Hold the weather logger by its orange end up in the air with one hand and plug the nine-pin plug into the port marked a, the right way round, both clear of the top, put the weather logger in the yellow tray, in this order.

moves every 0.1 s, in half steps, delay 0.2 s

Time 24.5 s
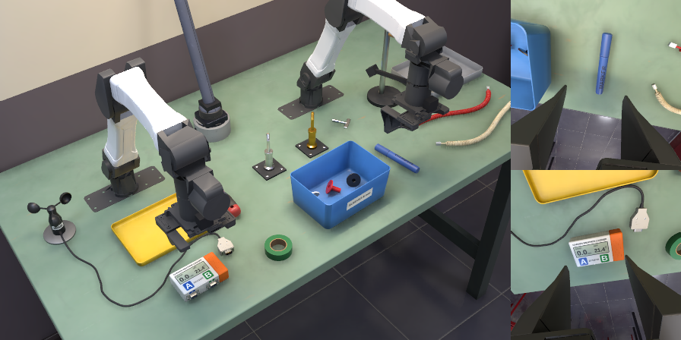C542 R454744472500600500582500557075 L576744557500600500582500558075

hold
R504500500500494500500
R508500500500482502500
R512502500500470504500
R516504500502462504500
R518506500502458506500
R518506500500458506500
R518508500500456506500
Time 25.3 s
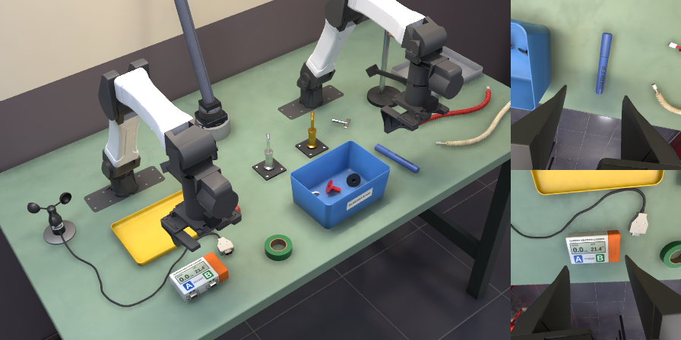C542 R456744472498600501572501570075 L576744557500600500582500558075

R516510500500456506500
R516512498502456506500
R516514498502456506500
R516516498502458504500
R514516500500458504500
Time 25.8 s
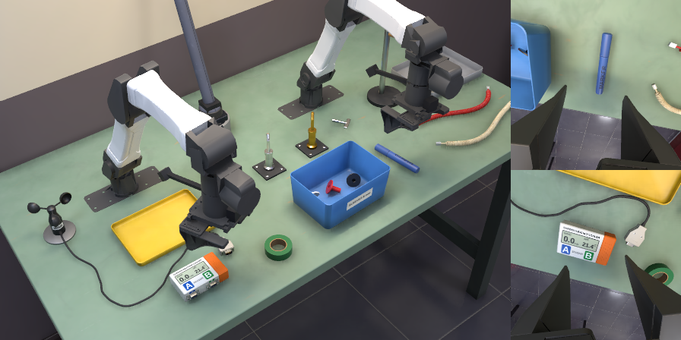C542 R460746472494600500543503590075 L576744557500600500582500558075

R512518500500456506500
R512518498500456506500
R510518498500456506500
R508518498502456504500
R506520498502456506500
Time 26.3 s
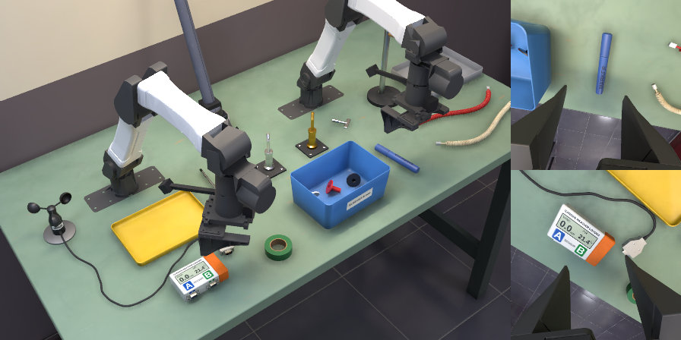C542 R464750472490599497509504599075 L576744557500600500582500558075

R506518500500456506500
R506520500500458506500
R506520500500456504500
R506520498500458504500
R504520498500458504500
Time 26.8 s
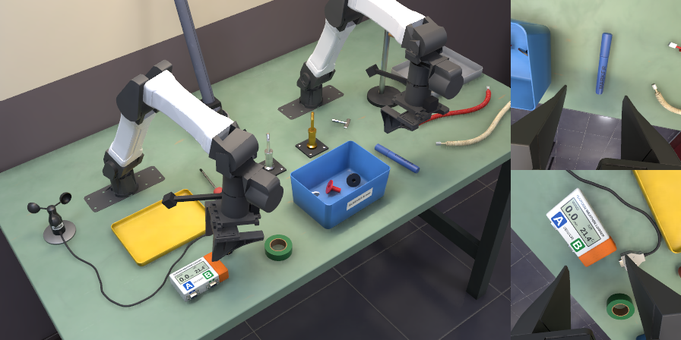C542 R465755472487599494474502597075 L576744557500600500582500558075

R502518498500464504500
R502512498500470504500
R502508500500480504500
hold
R500500500500496500500
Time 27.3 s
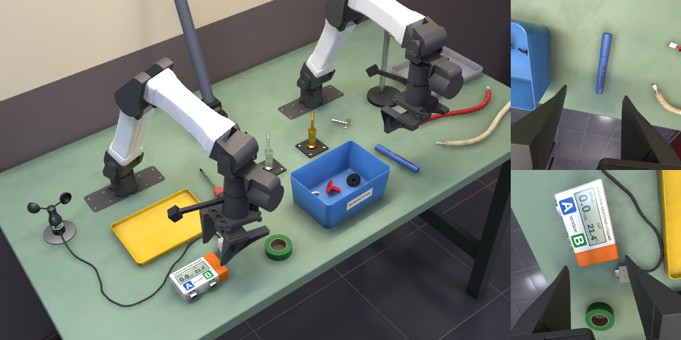C542 R466759472486599490446501584075 L576744557500600500582500558075

hold
hold
R498508498
R496522498502500500500
R498534498504500502500
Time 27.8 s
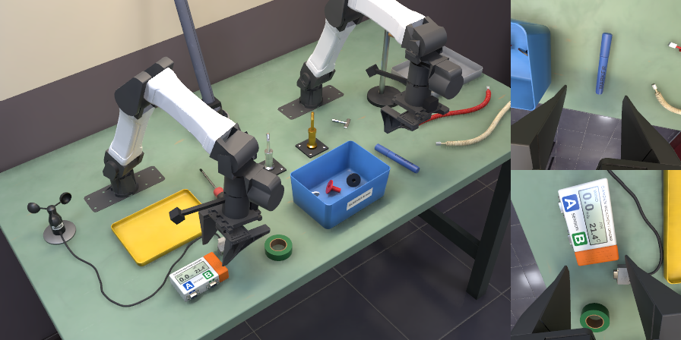C542 R466759472486598490443500582075 L576744557500600500582500558075

R498542498504502502500
R500544498
R500540500
R500534500
R498526500
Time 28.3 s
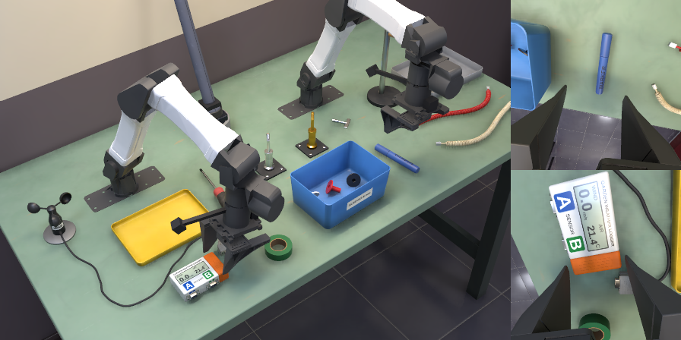C542 R466767471485599492443498582075 L576744557500600500582500558075

R500518500
hold
R500504500502500500500
R500502500502500500460
R500500500500500500460
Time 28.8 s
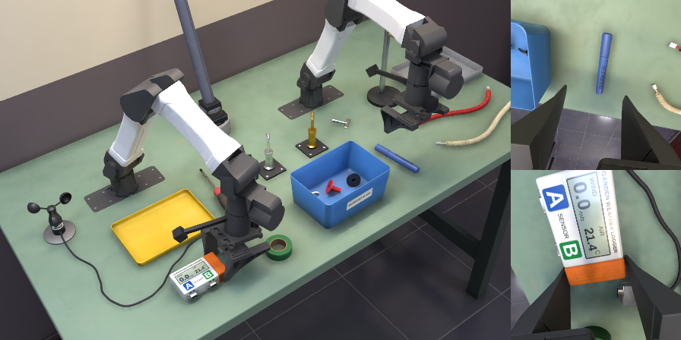C542 R466772471485599492443498582075 L576744557500600500582500558075

R500500500500500500460
R500500500500500500490
R500500500500500500490
R498502500500500500490
R500502500
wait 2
R496484500 L480482488496502498479
R490468498 L458464473492502496500
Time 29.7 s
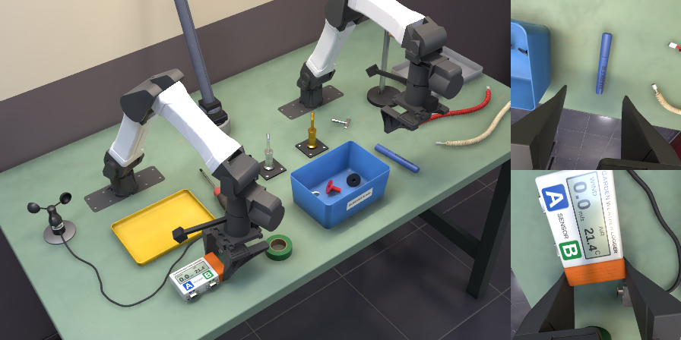C542 R466772471485599492443498582066 L576744557500600500582500558075

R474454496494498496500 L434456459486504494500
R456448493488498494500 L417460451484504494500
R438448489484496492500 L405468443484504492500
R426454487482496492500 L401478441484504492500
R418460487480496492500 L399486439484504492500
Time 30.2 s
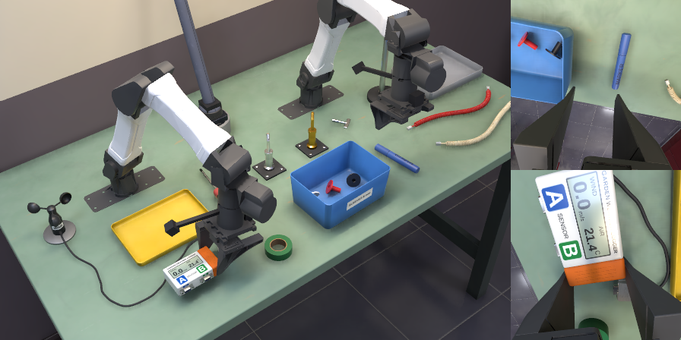C542 R463767471487599491443500582066 L568738552502600493583502556054

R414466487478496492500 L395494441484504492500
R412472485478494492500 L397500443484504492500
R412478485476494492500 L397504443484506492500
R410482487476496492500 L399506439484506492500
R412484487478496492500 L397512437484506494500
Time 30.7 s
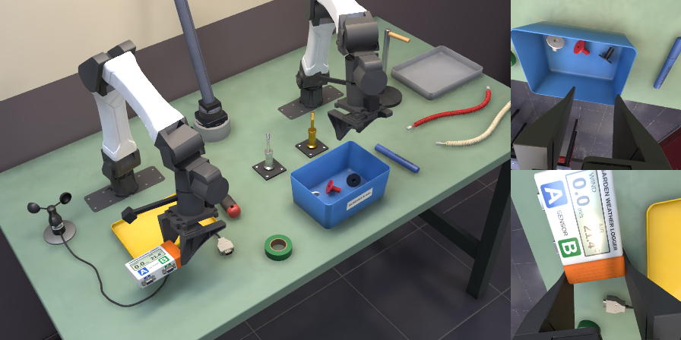C542 R444757468498597476441518579066 L542734536509597479585503552054

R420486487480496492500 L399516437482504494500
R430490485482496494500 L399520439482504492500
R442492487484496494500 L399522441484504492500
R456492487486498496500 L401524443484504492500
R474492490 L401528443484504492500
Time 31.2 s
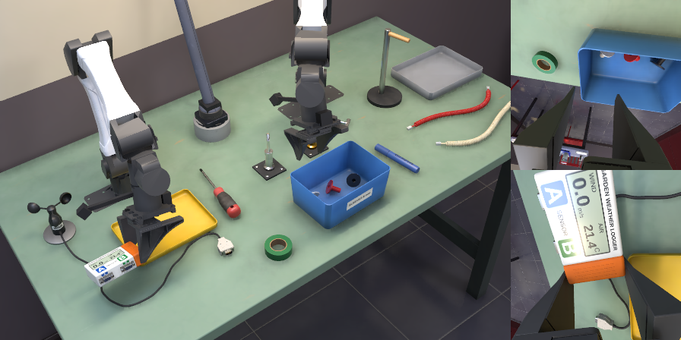C542 R425755466506592462441534573066 L518737522513593465588505548054

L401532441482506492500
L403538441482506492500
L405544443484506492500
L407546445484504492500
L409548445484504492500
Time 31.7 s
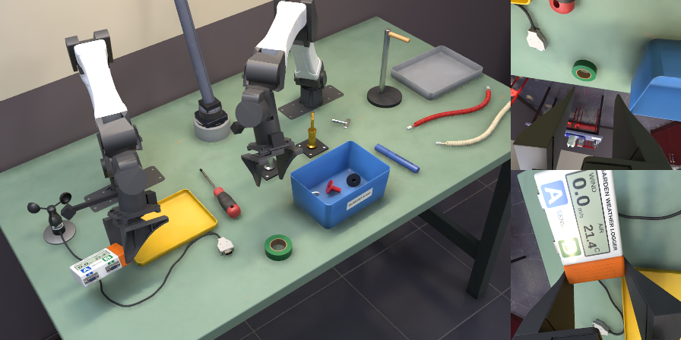C542 R419755466508591459441538572066 L495744508517586453590506543054

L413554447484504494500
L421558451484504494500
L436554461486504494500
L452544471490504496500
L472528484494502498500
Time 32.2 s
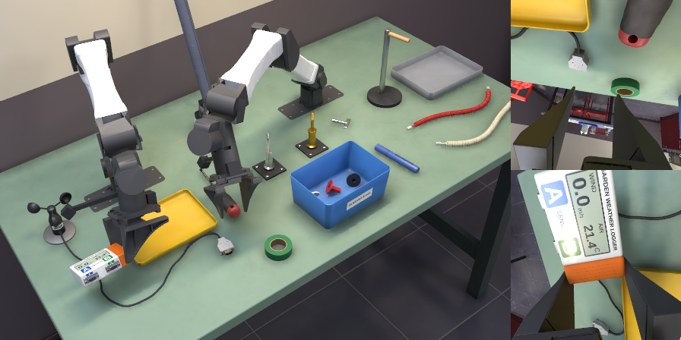C542 R419755466508591459441538572066 L475755496520579442592506539054

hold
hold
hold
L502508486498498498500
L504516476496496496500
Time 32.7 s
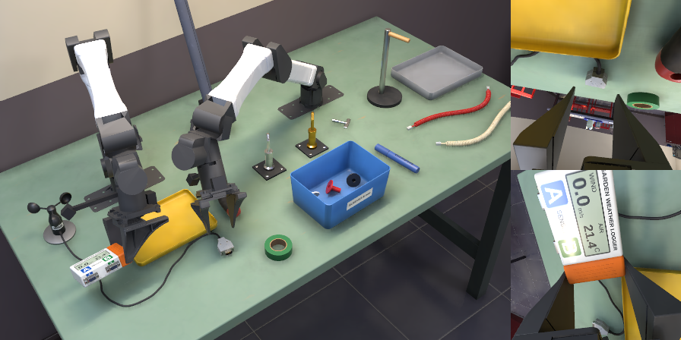C542 R419755466508591459441538572066 L469761492521576438593505538054

L506524474496496494500
L510528478496498492500
L510528482498498494500
L508524484
L506520486
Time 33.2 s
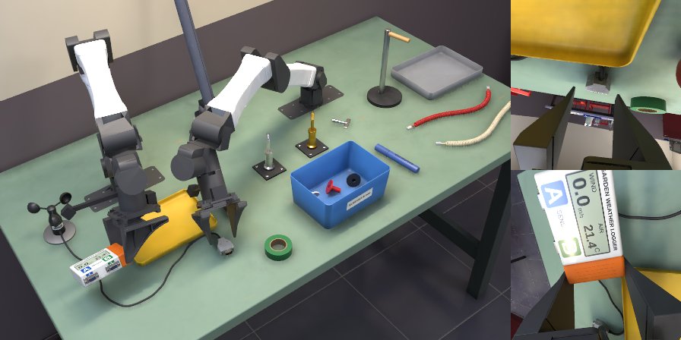C542 R419755466508591459441538572066 L470766488525573437592503539054

L504516490
L502510494
hold
hold
L500502498500500500460
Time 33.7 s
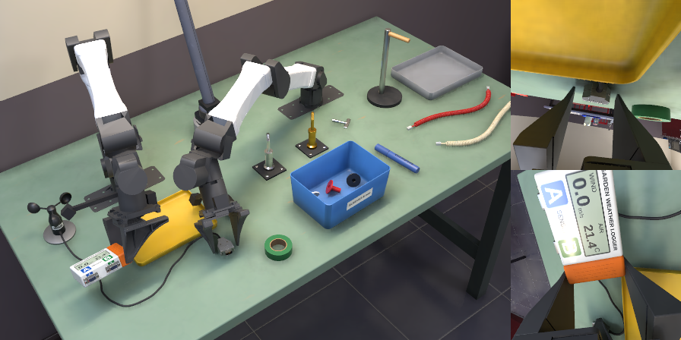C542 R419755466508591459441538572066 L471769486526573437592502540054

L500502498500500500460
L502502498500500500460
L502502498500502500490
L500504500500502500490
L500504500500500500490
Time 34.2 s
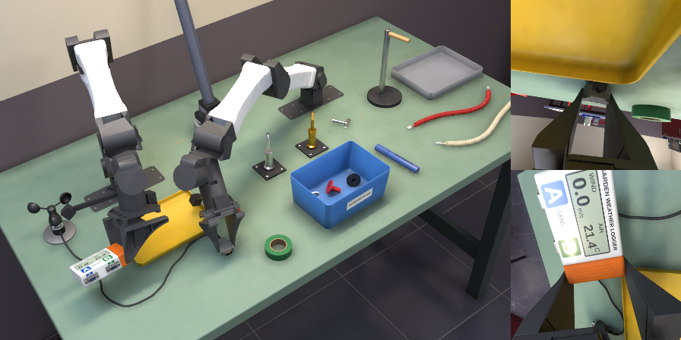C542 R419755466508591459441538572066 L471769485526573437592502540032

hold
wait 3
L500482508500504500500
L500462514500510498500
L504452516498520494500
L504454512494532490500
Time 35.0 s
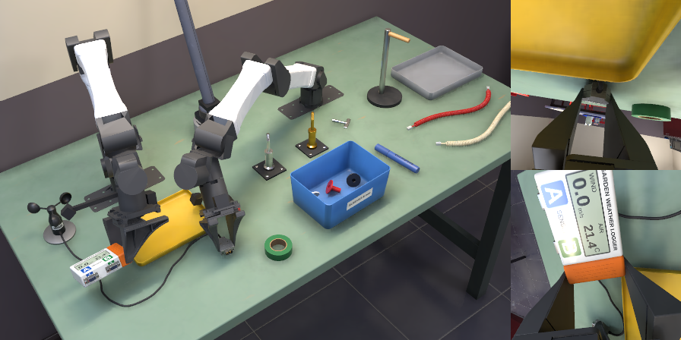C542 R419755466508591459441538572066 L471768486525573436592502538032

L504460512492538488500
L504462510492540488500
L504464508492542488500
L502466506490542490500
L502470504490542490500
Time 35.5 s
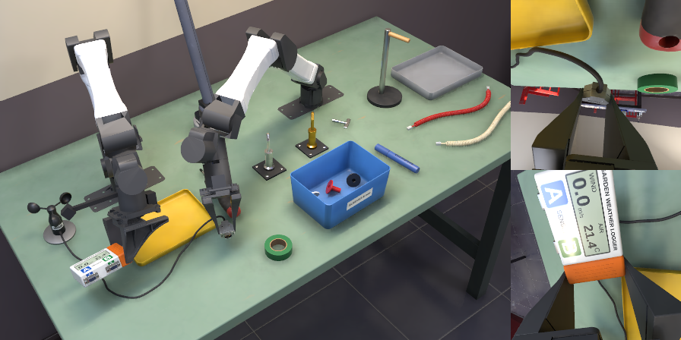C542 R419755466508591459441538572066 L472758489513568428599495513032

R500492492494498502500 L504472502490540490500
R504482506496494506500 L502474500490540490500
R506472524500490510500 L502476498488540492500
R509462542502486516500 L502478498488542492500
R511456552502482522500 L502480496488542494500
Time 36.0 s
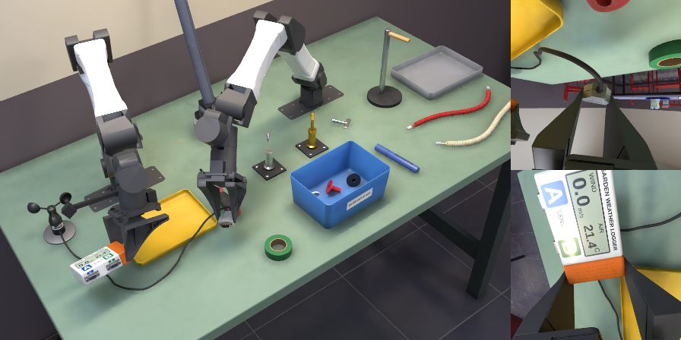C542 R420754467507591459439537570066 L473752490493562422597487481032

R515454558502478526500 L502484494488542494500
R519456560502476530500 L500486492488542494500
R521460560502474532500 L500488490488540494500
R523464556500474532500 L498488490488538496500
R525472552498472532500 L498488490488538498500
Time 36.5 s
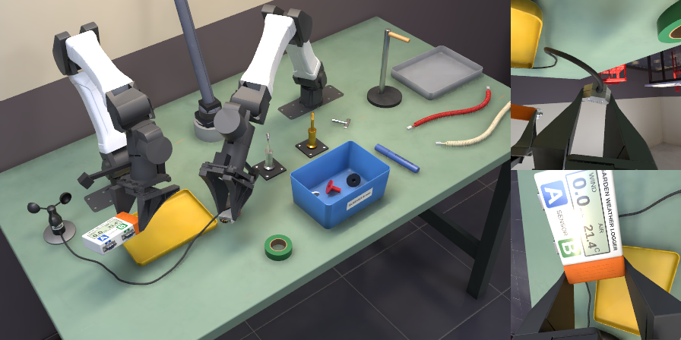C542 R424745482497594465423520560066 L473749489470556423585479451032

R525480544496472532500 L498490490488536498500
R528488538494472532500 L496492490488536498500
R530496532492470532500 L496490490488536498500
R534504526490470532500 L494494488490536498500
R536510520490470532500 L494496488490536498500
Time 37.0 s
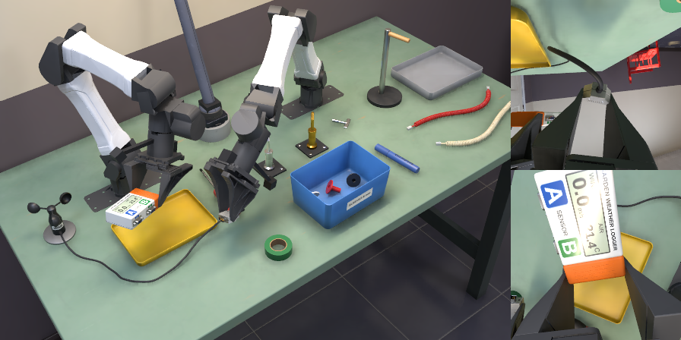C542 R430742494482591463408499540066 L473747487449551430567472431032

R538516512488470530500 L492496490490536498500
R540520508488470528500 L492496490490538498500
R540524502486470526500 L490496490488540500500
R540528498486472524500 L488498490488542500500
R534526492488476520500 L486498490490542500500
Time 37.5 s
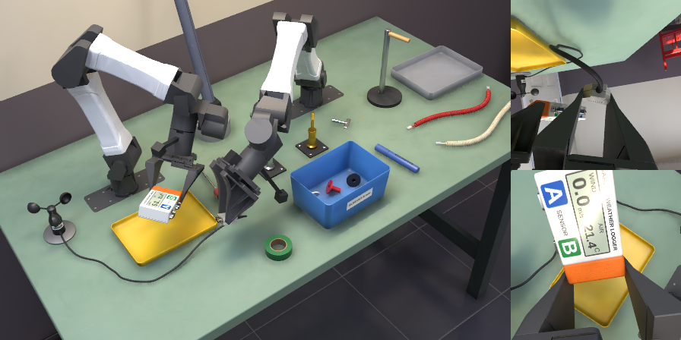C542 R439746499472584453404478517066 L471746484431547444543465417032

R528522490488480516500 L484498492490542500500
R516510492490486510500 L484496494490538502500
L486496496492532502500
L486496496494524502500
L486498496496516502500
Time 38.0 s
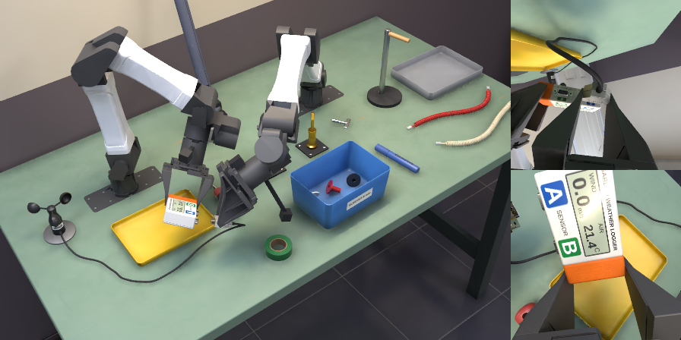C542 R446753499471578444406467503066 L468745482417543465516458411032

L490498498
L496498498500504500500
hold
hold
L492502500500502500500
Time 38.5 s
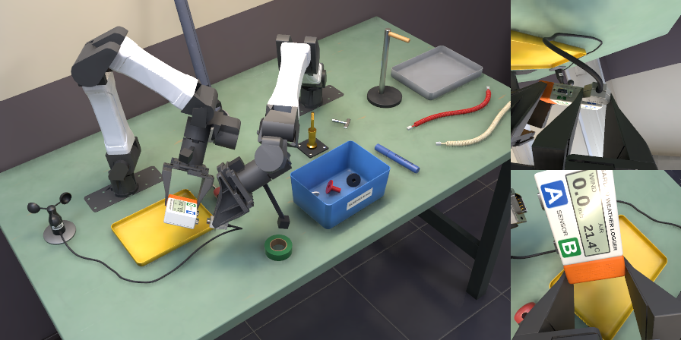C542 R446753499471578444406467503066 L466745481413542472507456410032

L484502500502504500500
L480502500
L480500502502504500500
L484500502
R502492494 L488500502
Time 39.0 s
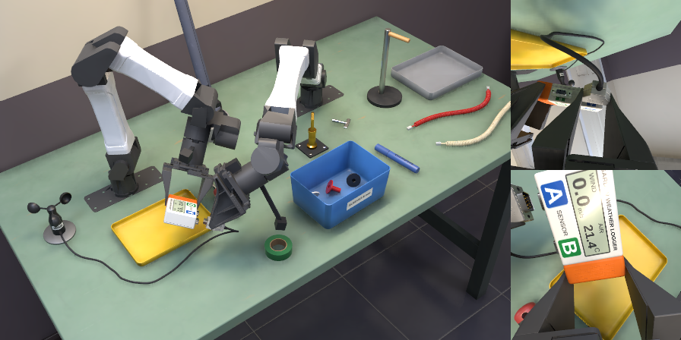C542 R446753499471578444406467503066 L463745481413542474506457410032

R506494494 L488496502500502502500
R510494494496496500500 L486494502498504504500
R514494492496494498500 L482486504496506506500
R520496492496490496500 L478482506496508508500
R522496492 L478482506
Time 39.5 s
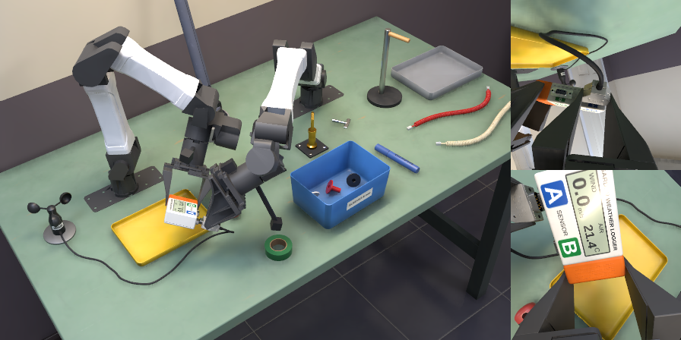C542 R446753499471578444406467504066 L461745482413542476505458410032

hold
L480482506
hold
R522496494 L478482508494510508500
R534500494498486496500 L468472512492514512500
R548502493498480492500 L456462517490520516500
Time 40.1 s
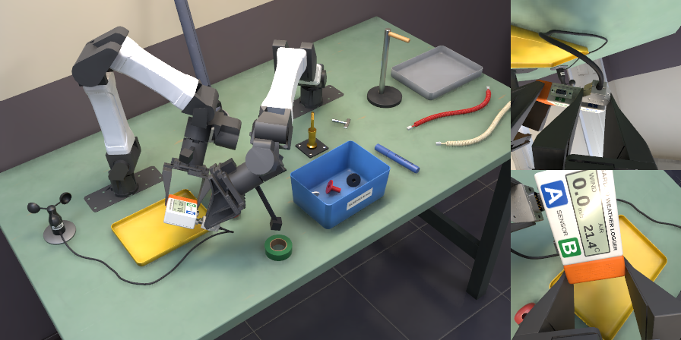C542 R446753499471578444406467503066 L460745482413542476505458410032

R560504491498476488500 L446450521488524520500
R574506491500472486500 L434440527486530524500
R586508493502466484500 L426432533484534528500
R600508493502460480500 L415422541482540532500
R612508493502456478500 L407414547480546536500
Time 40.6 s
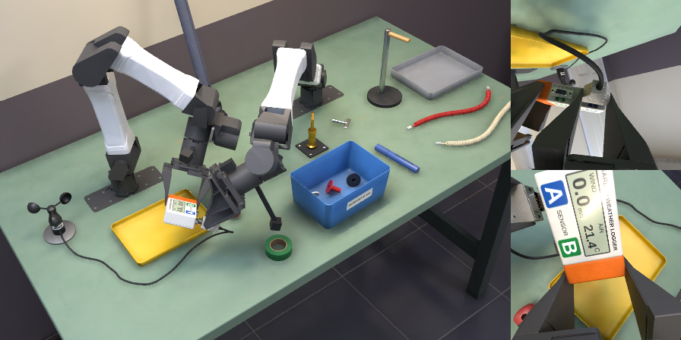C542 R446753499471578444406467503066 L459744482412541476504457410032

R624510494502452476500 L401406551478550540500
R626510494 L403404553
hold
L405408553
R620508491 L407412551
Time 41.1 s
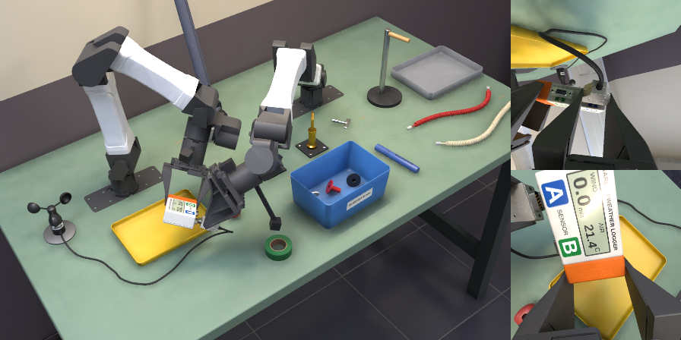C542 R447753500472578444405468503066 L458743482412540476504456410032

R606508491502458480500 L419422543482542534500
R588508491500464484500 L432436535486534528500
R570508491500472488500 L446450527490528522500
R552504491498478490500 L460462520492520518500
R534500490496484494500 L472476514496514514500
R518498490496492498500 L484490508498506508500
R502492492494498500500 L500502502502500502500
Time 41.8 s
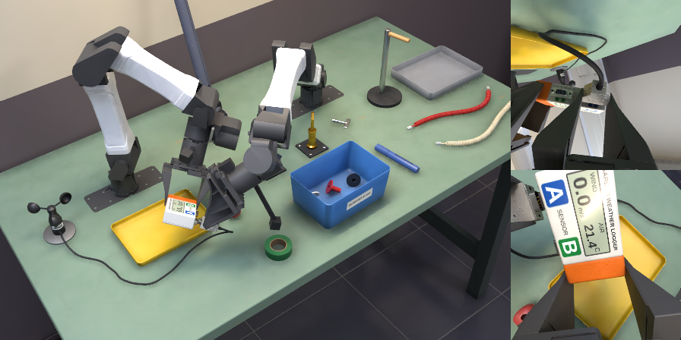C542 R446753499471578444406467503066 L459744482413542476504456410032

R490488492492502502500 L512512496504496498500
R496490494 L508504496
R508494494496496498500 L494494500500502504500
R512496494 L490490500
hold
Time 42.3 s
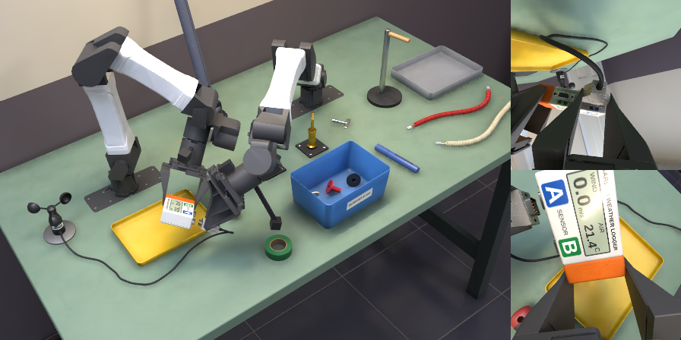C542 R444752499469577444406465505066 L461746482414545474506458409032

L496496500498502502500
hold
hold
hold
L502496500498500496500
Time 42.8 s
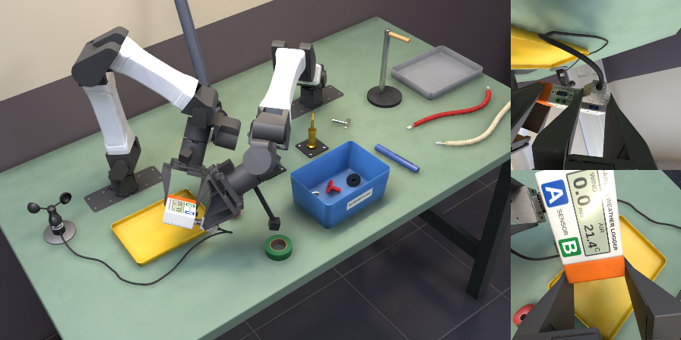C542 R445753499470577444406467504066 L460745482413543475505458409032

L508496498498498490500
L510496498498494486500
L508498498498492486500
L504502498500494490500
hold
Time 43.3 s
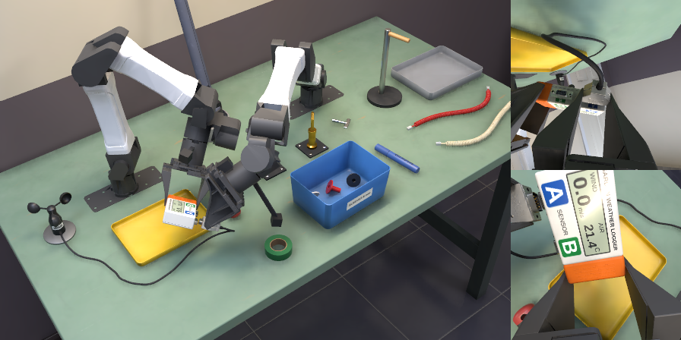C542 R445753499470577444406467504066 L461745482417548473505457410032

hold
L498498500
hold
L496502500498502498500
L494502500
L494500500
L494498500
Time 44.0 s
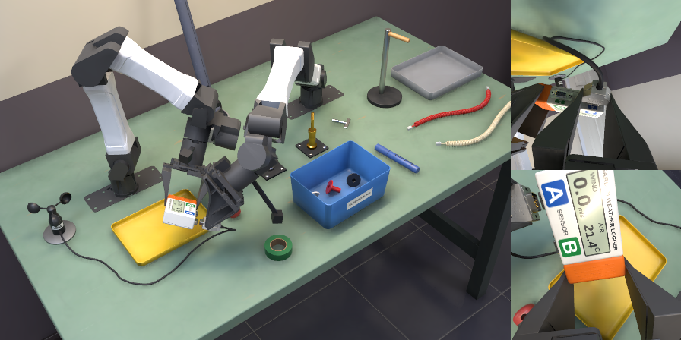C542 R445753499470577444406467504066 L462745481419551471505457410032

R508494494496496500500 L490494500498502502500
R512494494 L484490502498506504500
R518496494496492498500 L480486504498508506500
R524496494496490496500 L474480506496510508500
R524496494 L474480506494510510500
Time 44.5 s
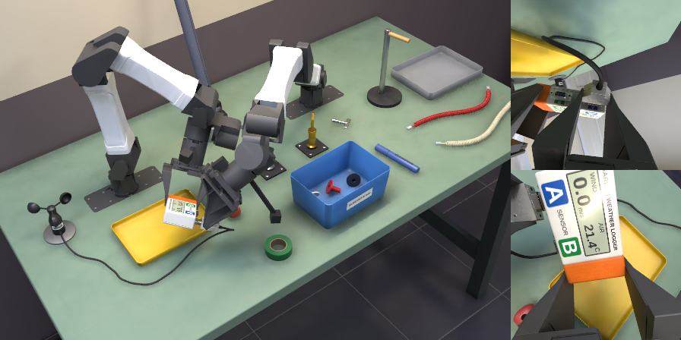C542 R446753499470577444406466504066 L460745481419552471504457410032

hold
hold
R524496492496490496500
R524496492
R526496492 L474480504
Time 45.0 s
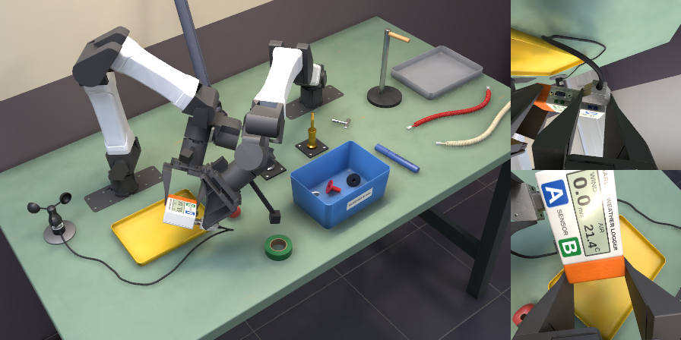C542 R446753499470578444406467503066 L460745482419551472504457410032

R536498492498486494500 L462470510492514514500
R548502493498480490500 L450458513490520518500
R562504491498474488500 L436448519488526524500
R574506491500470488500 L424436523486532528500
R588508493500466486500 L414428531484536532500
R600510493500460484500 L404418537482542538500
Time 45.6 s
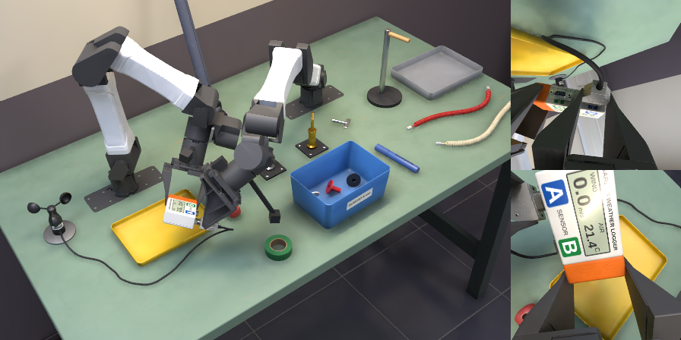C542 R446753499471578444405468503066 L459744482418551472503456410032

R612510493502454480500 L395408543479548542500
R622508492502450478500 L389398549477552546500
R622508492 L391396549477552546500
L391400549
hold
R618508491 L395402547479550544500
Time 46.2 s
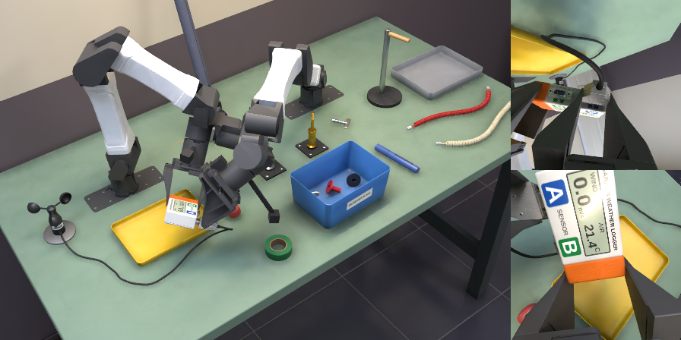C542 R447753499472578444405469503066 L457743482417549473503456410032

R602508491502458482500 L407416541482544540500
R584506493502464486500 L420434533486536534500
R566504493500472490500 L436452525490530526500
R548502493500478494500 L452464517492522520500
R532500492498484496500 L470478512496514514500
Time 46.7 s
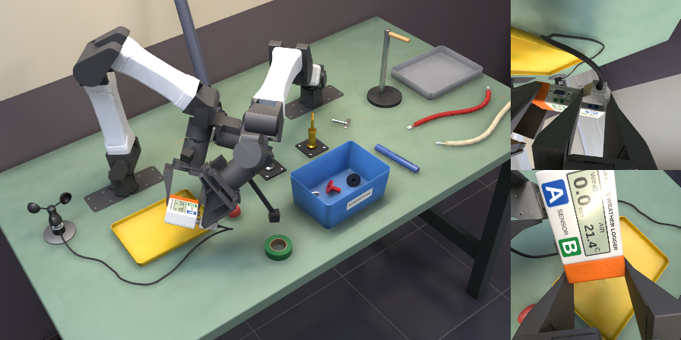C542 R447753499472578444405468503066 L458743482418550472503456410032

R514498494496492500500 L486494506498506508500
R500494494494498502500 L502506500502500500500
R488488494492502504500 L514514496504496494500
R494490494 L508506496502498498500
R500492494494498500500 L498500500500500502500
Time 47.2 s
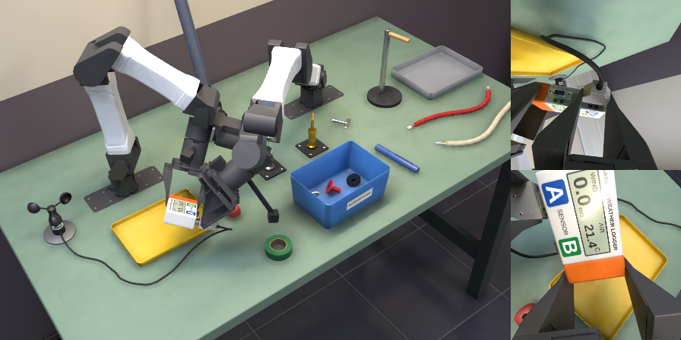C542 R446753499470577444406466504066 L459745482419552471504457410032

R504494492 L492498502498502502500
hold
hold
R504490492 L500500500500500500500
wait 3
L500498500500500500513
hold
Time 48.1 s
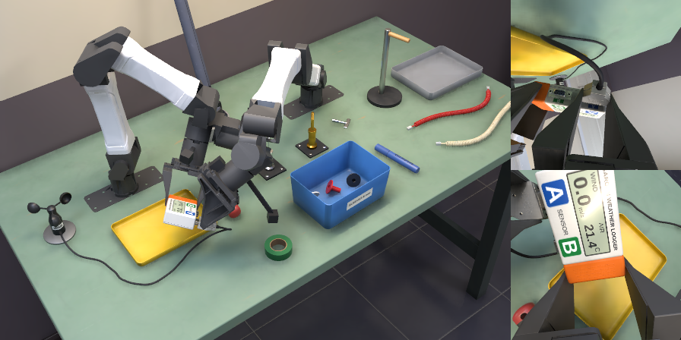C542 R445753499470578445406466504066 L459745482419552472504457410032

hold
hold
L504496502
L520484506498500500500
L538476510
L566470511
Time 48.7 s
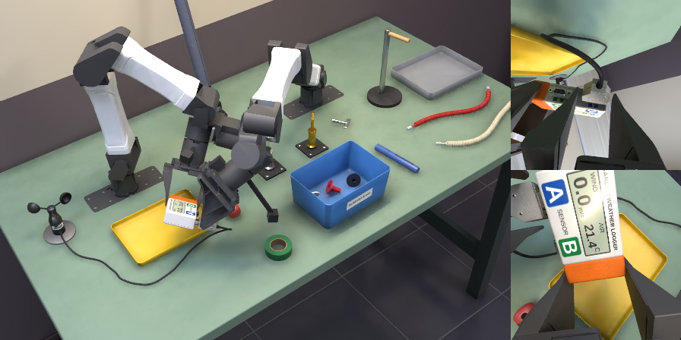C542 R446753499470578445406466504066 L460744482419552472504457410045

R502490494494500498500 L586472509
R498492498496510494500 L596474511
R492496504498522488500 L600472515
R488500508500532484500 L600468515
R486502510500536482500 L594466515
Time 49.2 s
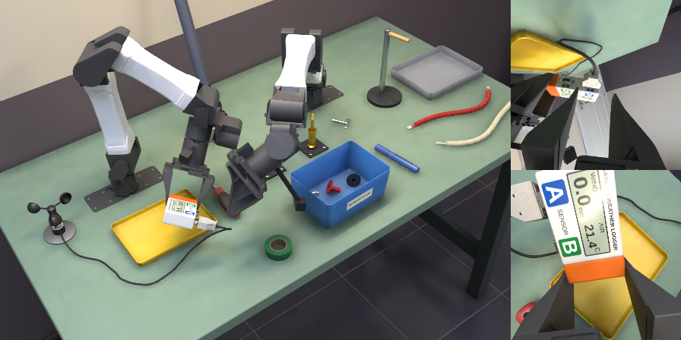C542 R445753500470579446405469508066 L477738484420552471504456410045

R488502510502538482500 L582466511
R488502510502538482500 L562472509
R486504510502540482500 L534482504
R484504510502540482500
R486506510502538482500 L502498502
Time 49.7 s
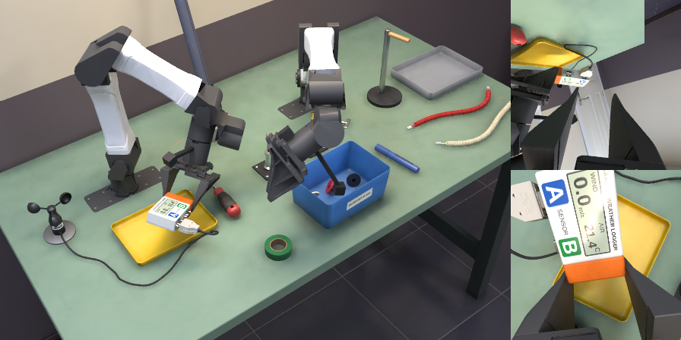C542 R443755504468586460408482534066 L496731487420552471504456410045

R488506510502538482500
R488508510502538482500
R488508510502540482500
R488510508502538482500
R488510508504538482500
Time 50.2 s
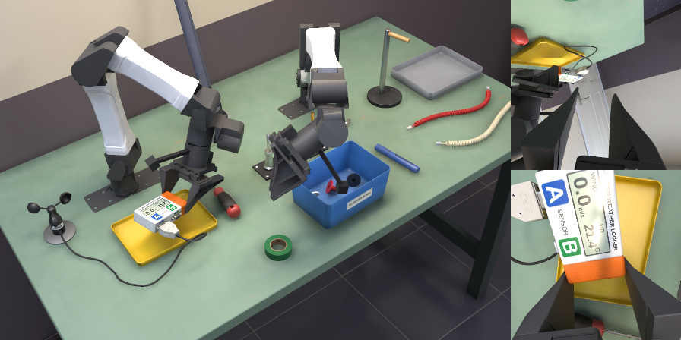C542 R440758507472593475421493561066 L497731487420552471504457410045

R488510506504536484500
R488510504502532486500
R490510502502528490500
R490514502500520492500
R490520502500512496500
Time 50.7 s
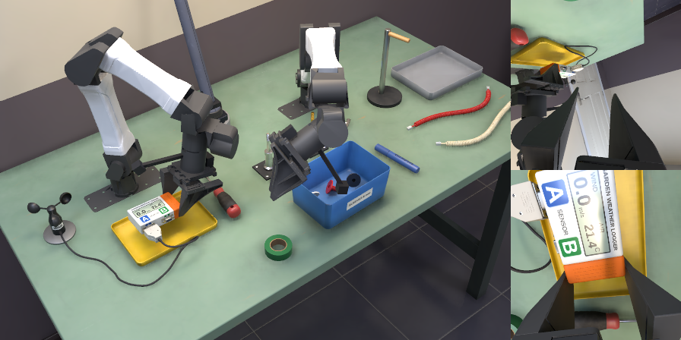C542 R439762510481597487442500581066 L497731487420552471504457410045

R488524502
hold
hold
R494498498
R494498498
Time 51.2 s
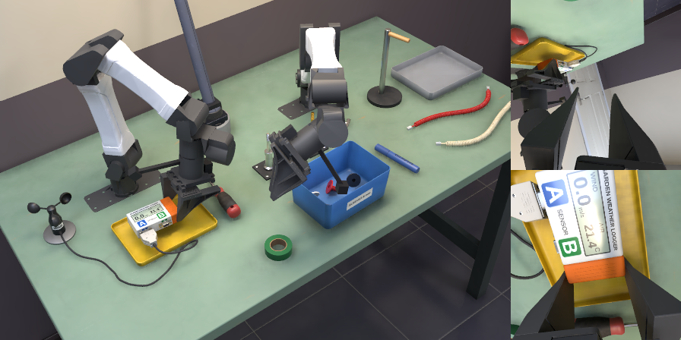C542 R438766510484598490448501585066 L497731487420552471504457410045

R492502498
R490508502500502506500
R488514504504502506500
R488518506504502506500
R488518504504502504500
R490514502
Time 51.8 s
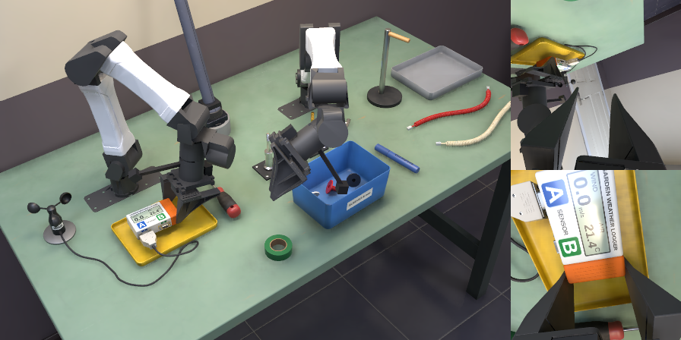C542 R437768511483598492449498586066 L497731487420552471504457410045

R492508500
R494502498
R496500498500500502500
hold
hold
R500500500500500500500
hold
hold
hold
R500500500
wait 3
R500500500500500500510
hold
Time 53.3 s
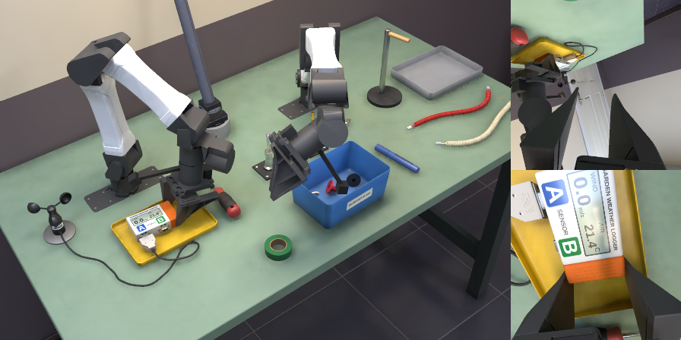C542 R437771512483598494449496586066 L497731487420552471504457410045

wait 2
R500498500
R498484500
R496464498
R494440500
R494424500
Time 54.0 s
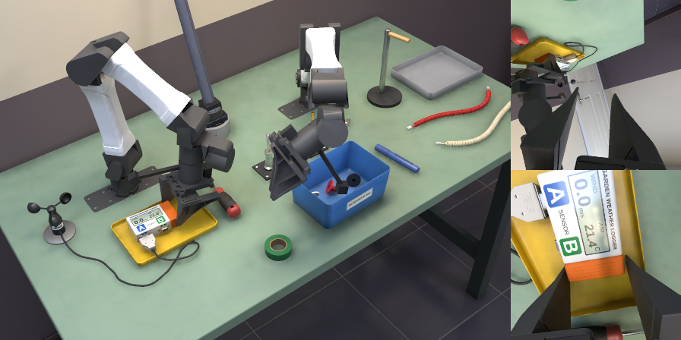C542 R437769512483598494449496586075 L497731487420552471504457410045

R496424500
R498434500
R500458500
R500480500
hold
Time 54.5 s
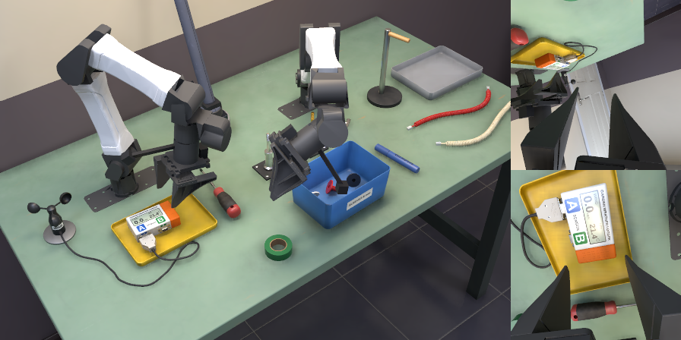C542 R436755512483598494449496586075 L497731487420552471504457410045

R500498500
hold
hold
hold
hold
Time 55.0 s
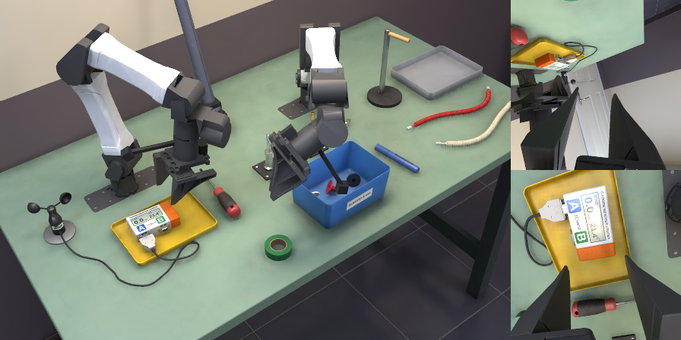C542 R436752512483598494449496586075 L497731487420552471504457410045

hold
hold
hold
hold
hold
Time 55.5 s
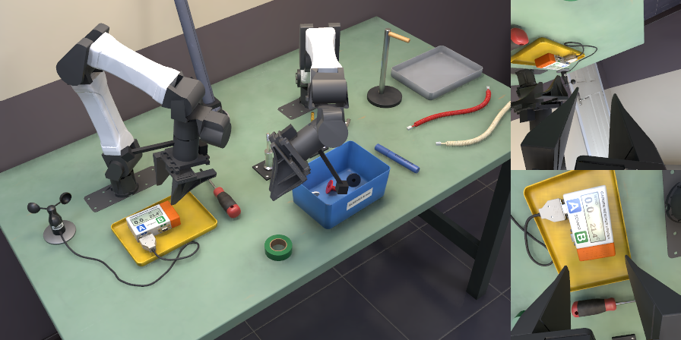C542 R436752512483598494449496586075 L497731487420552471504457410045

done
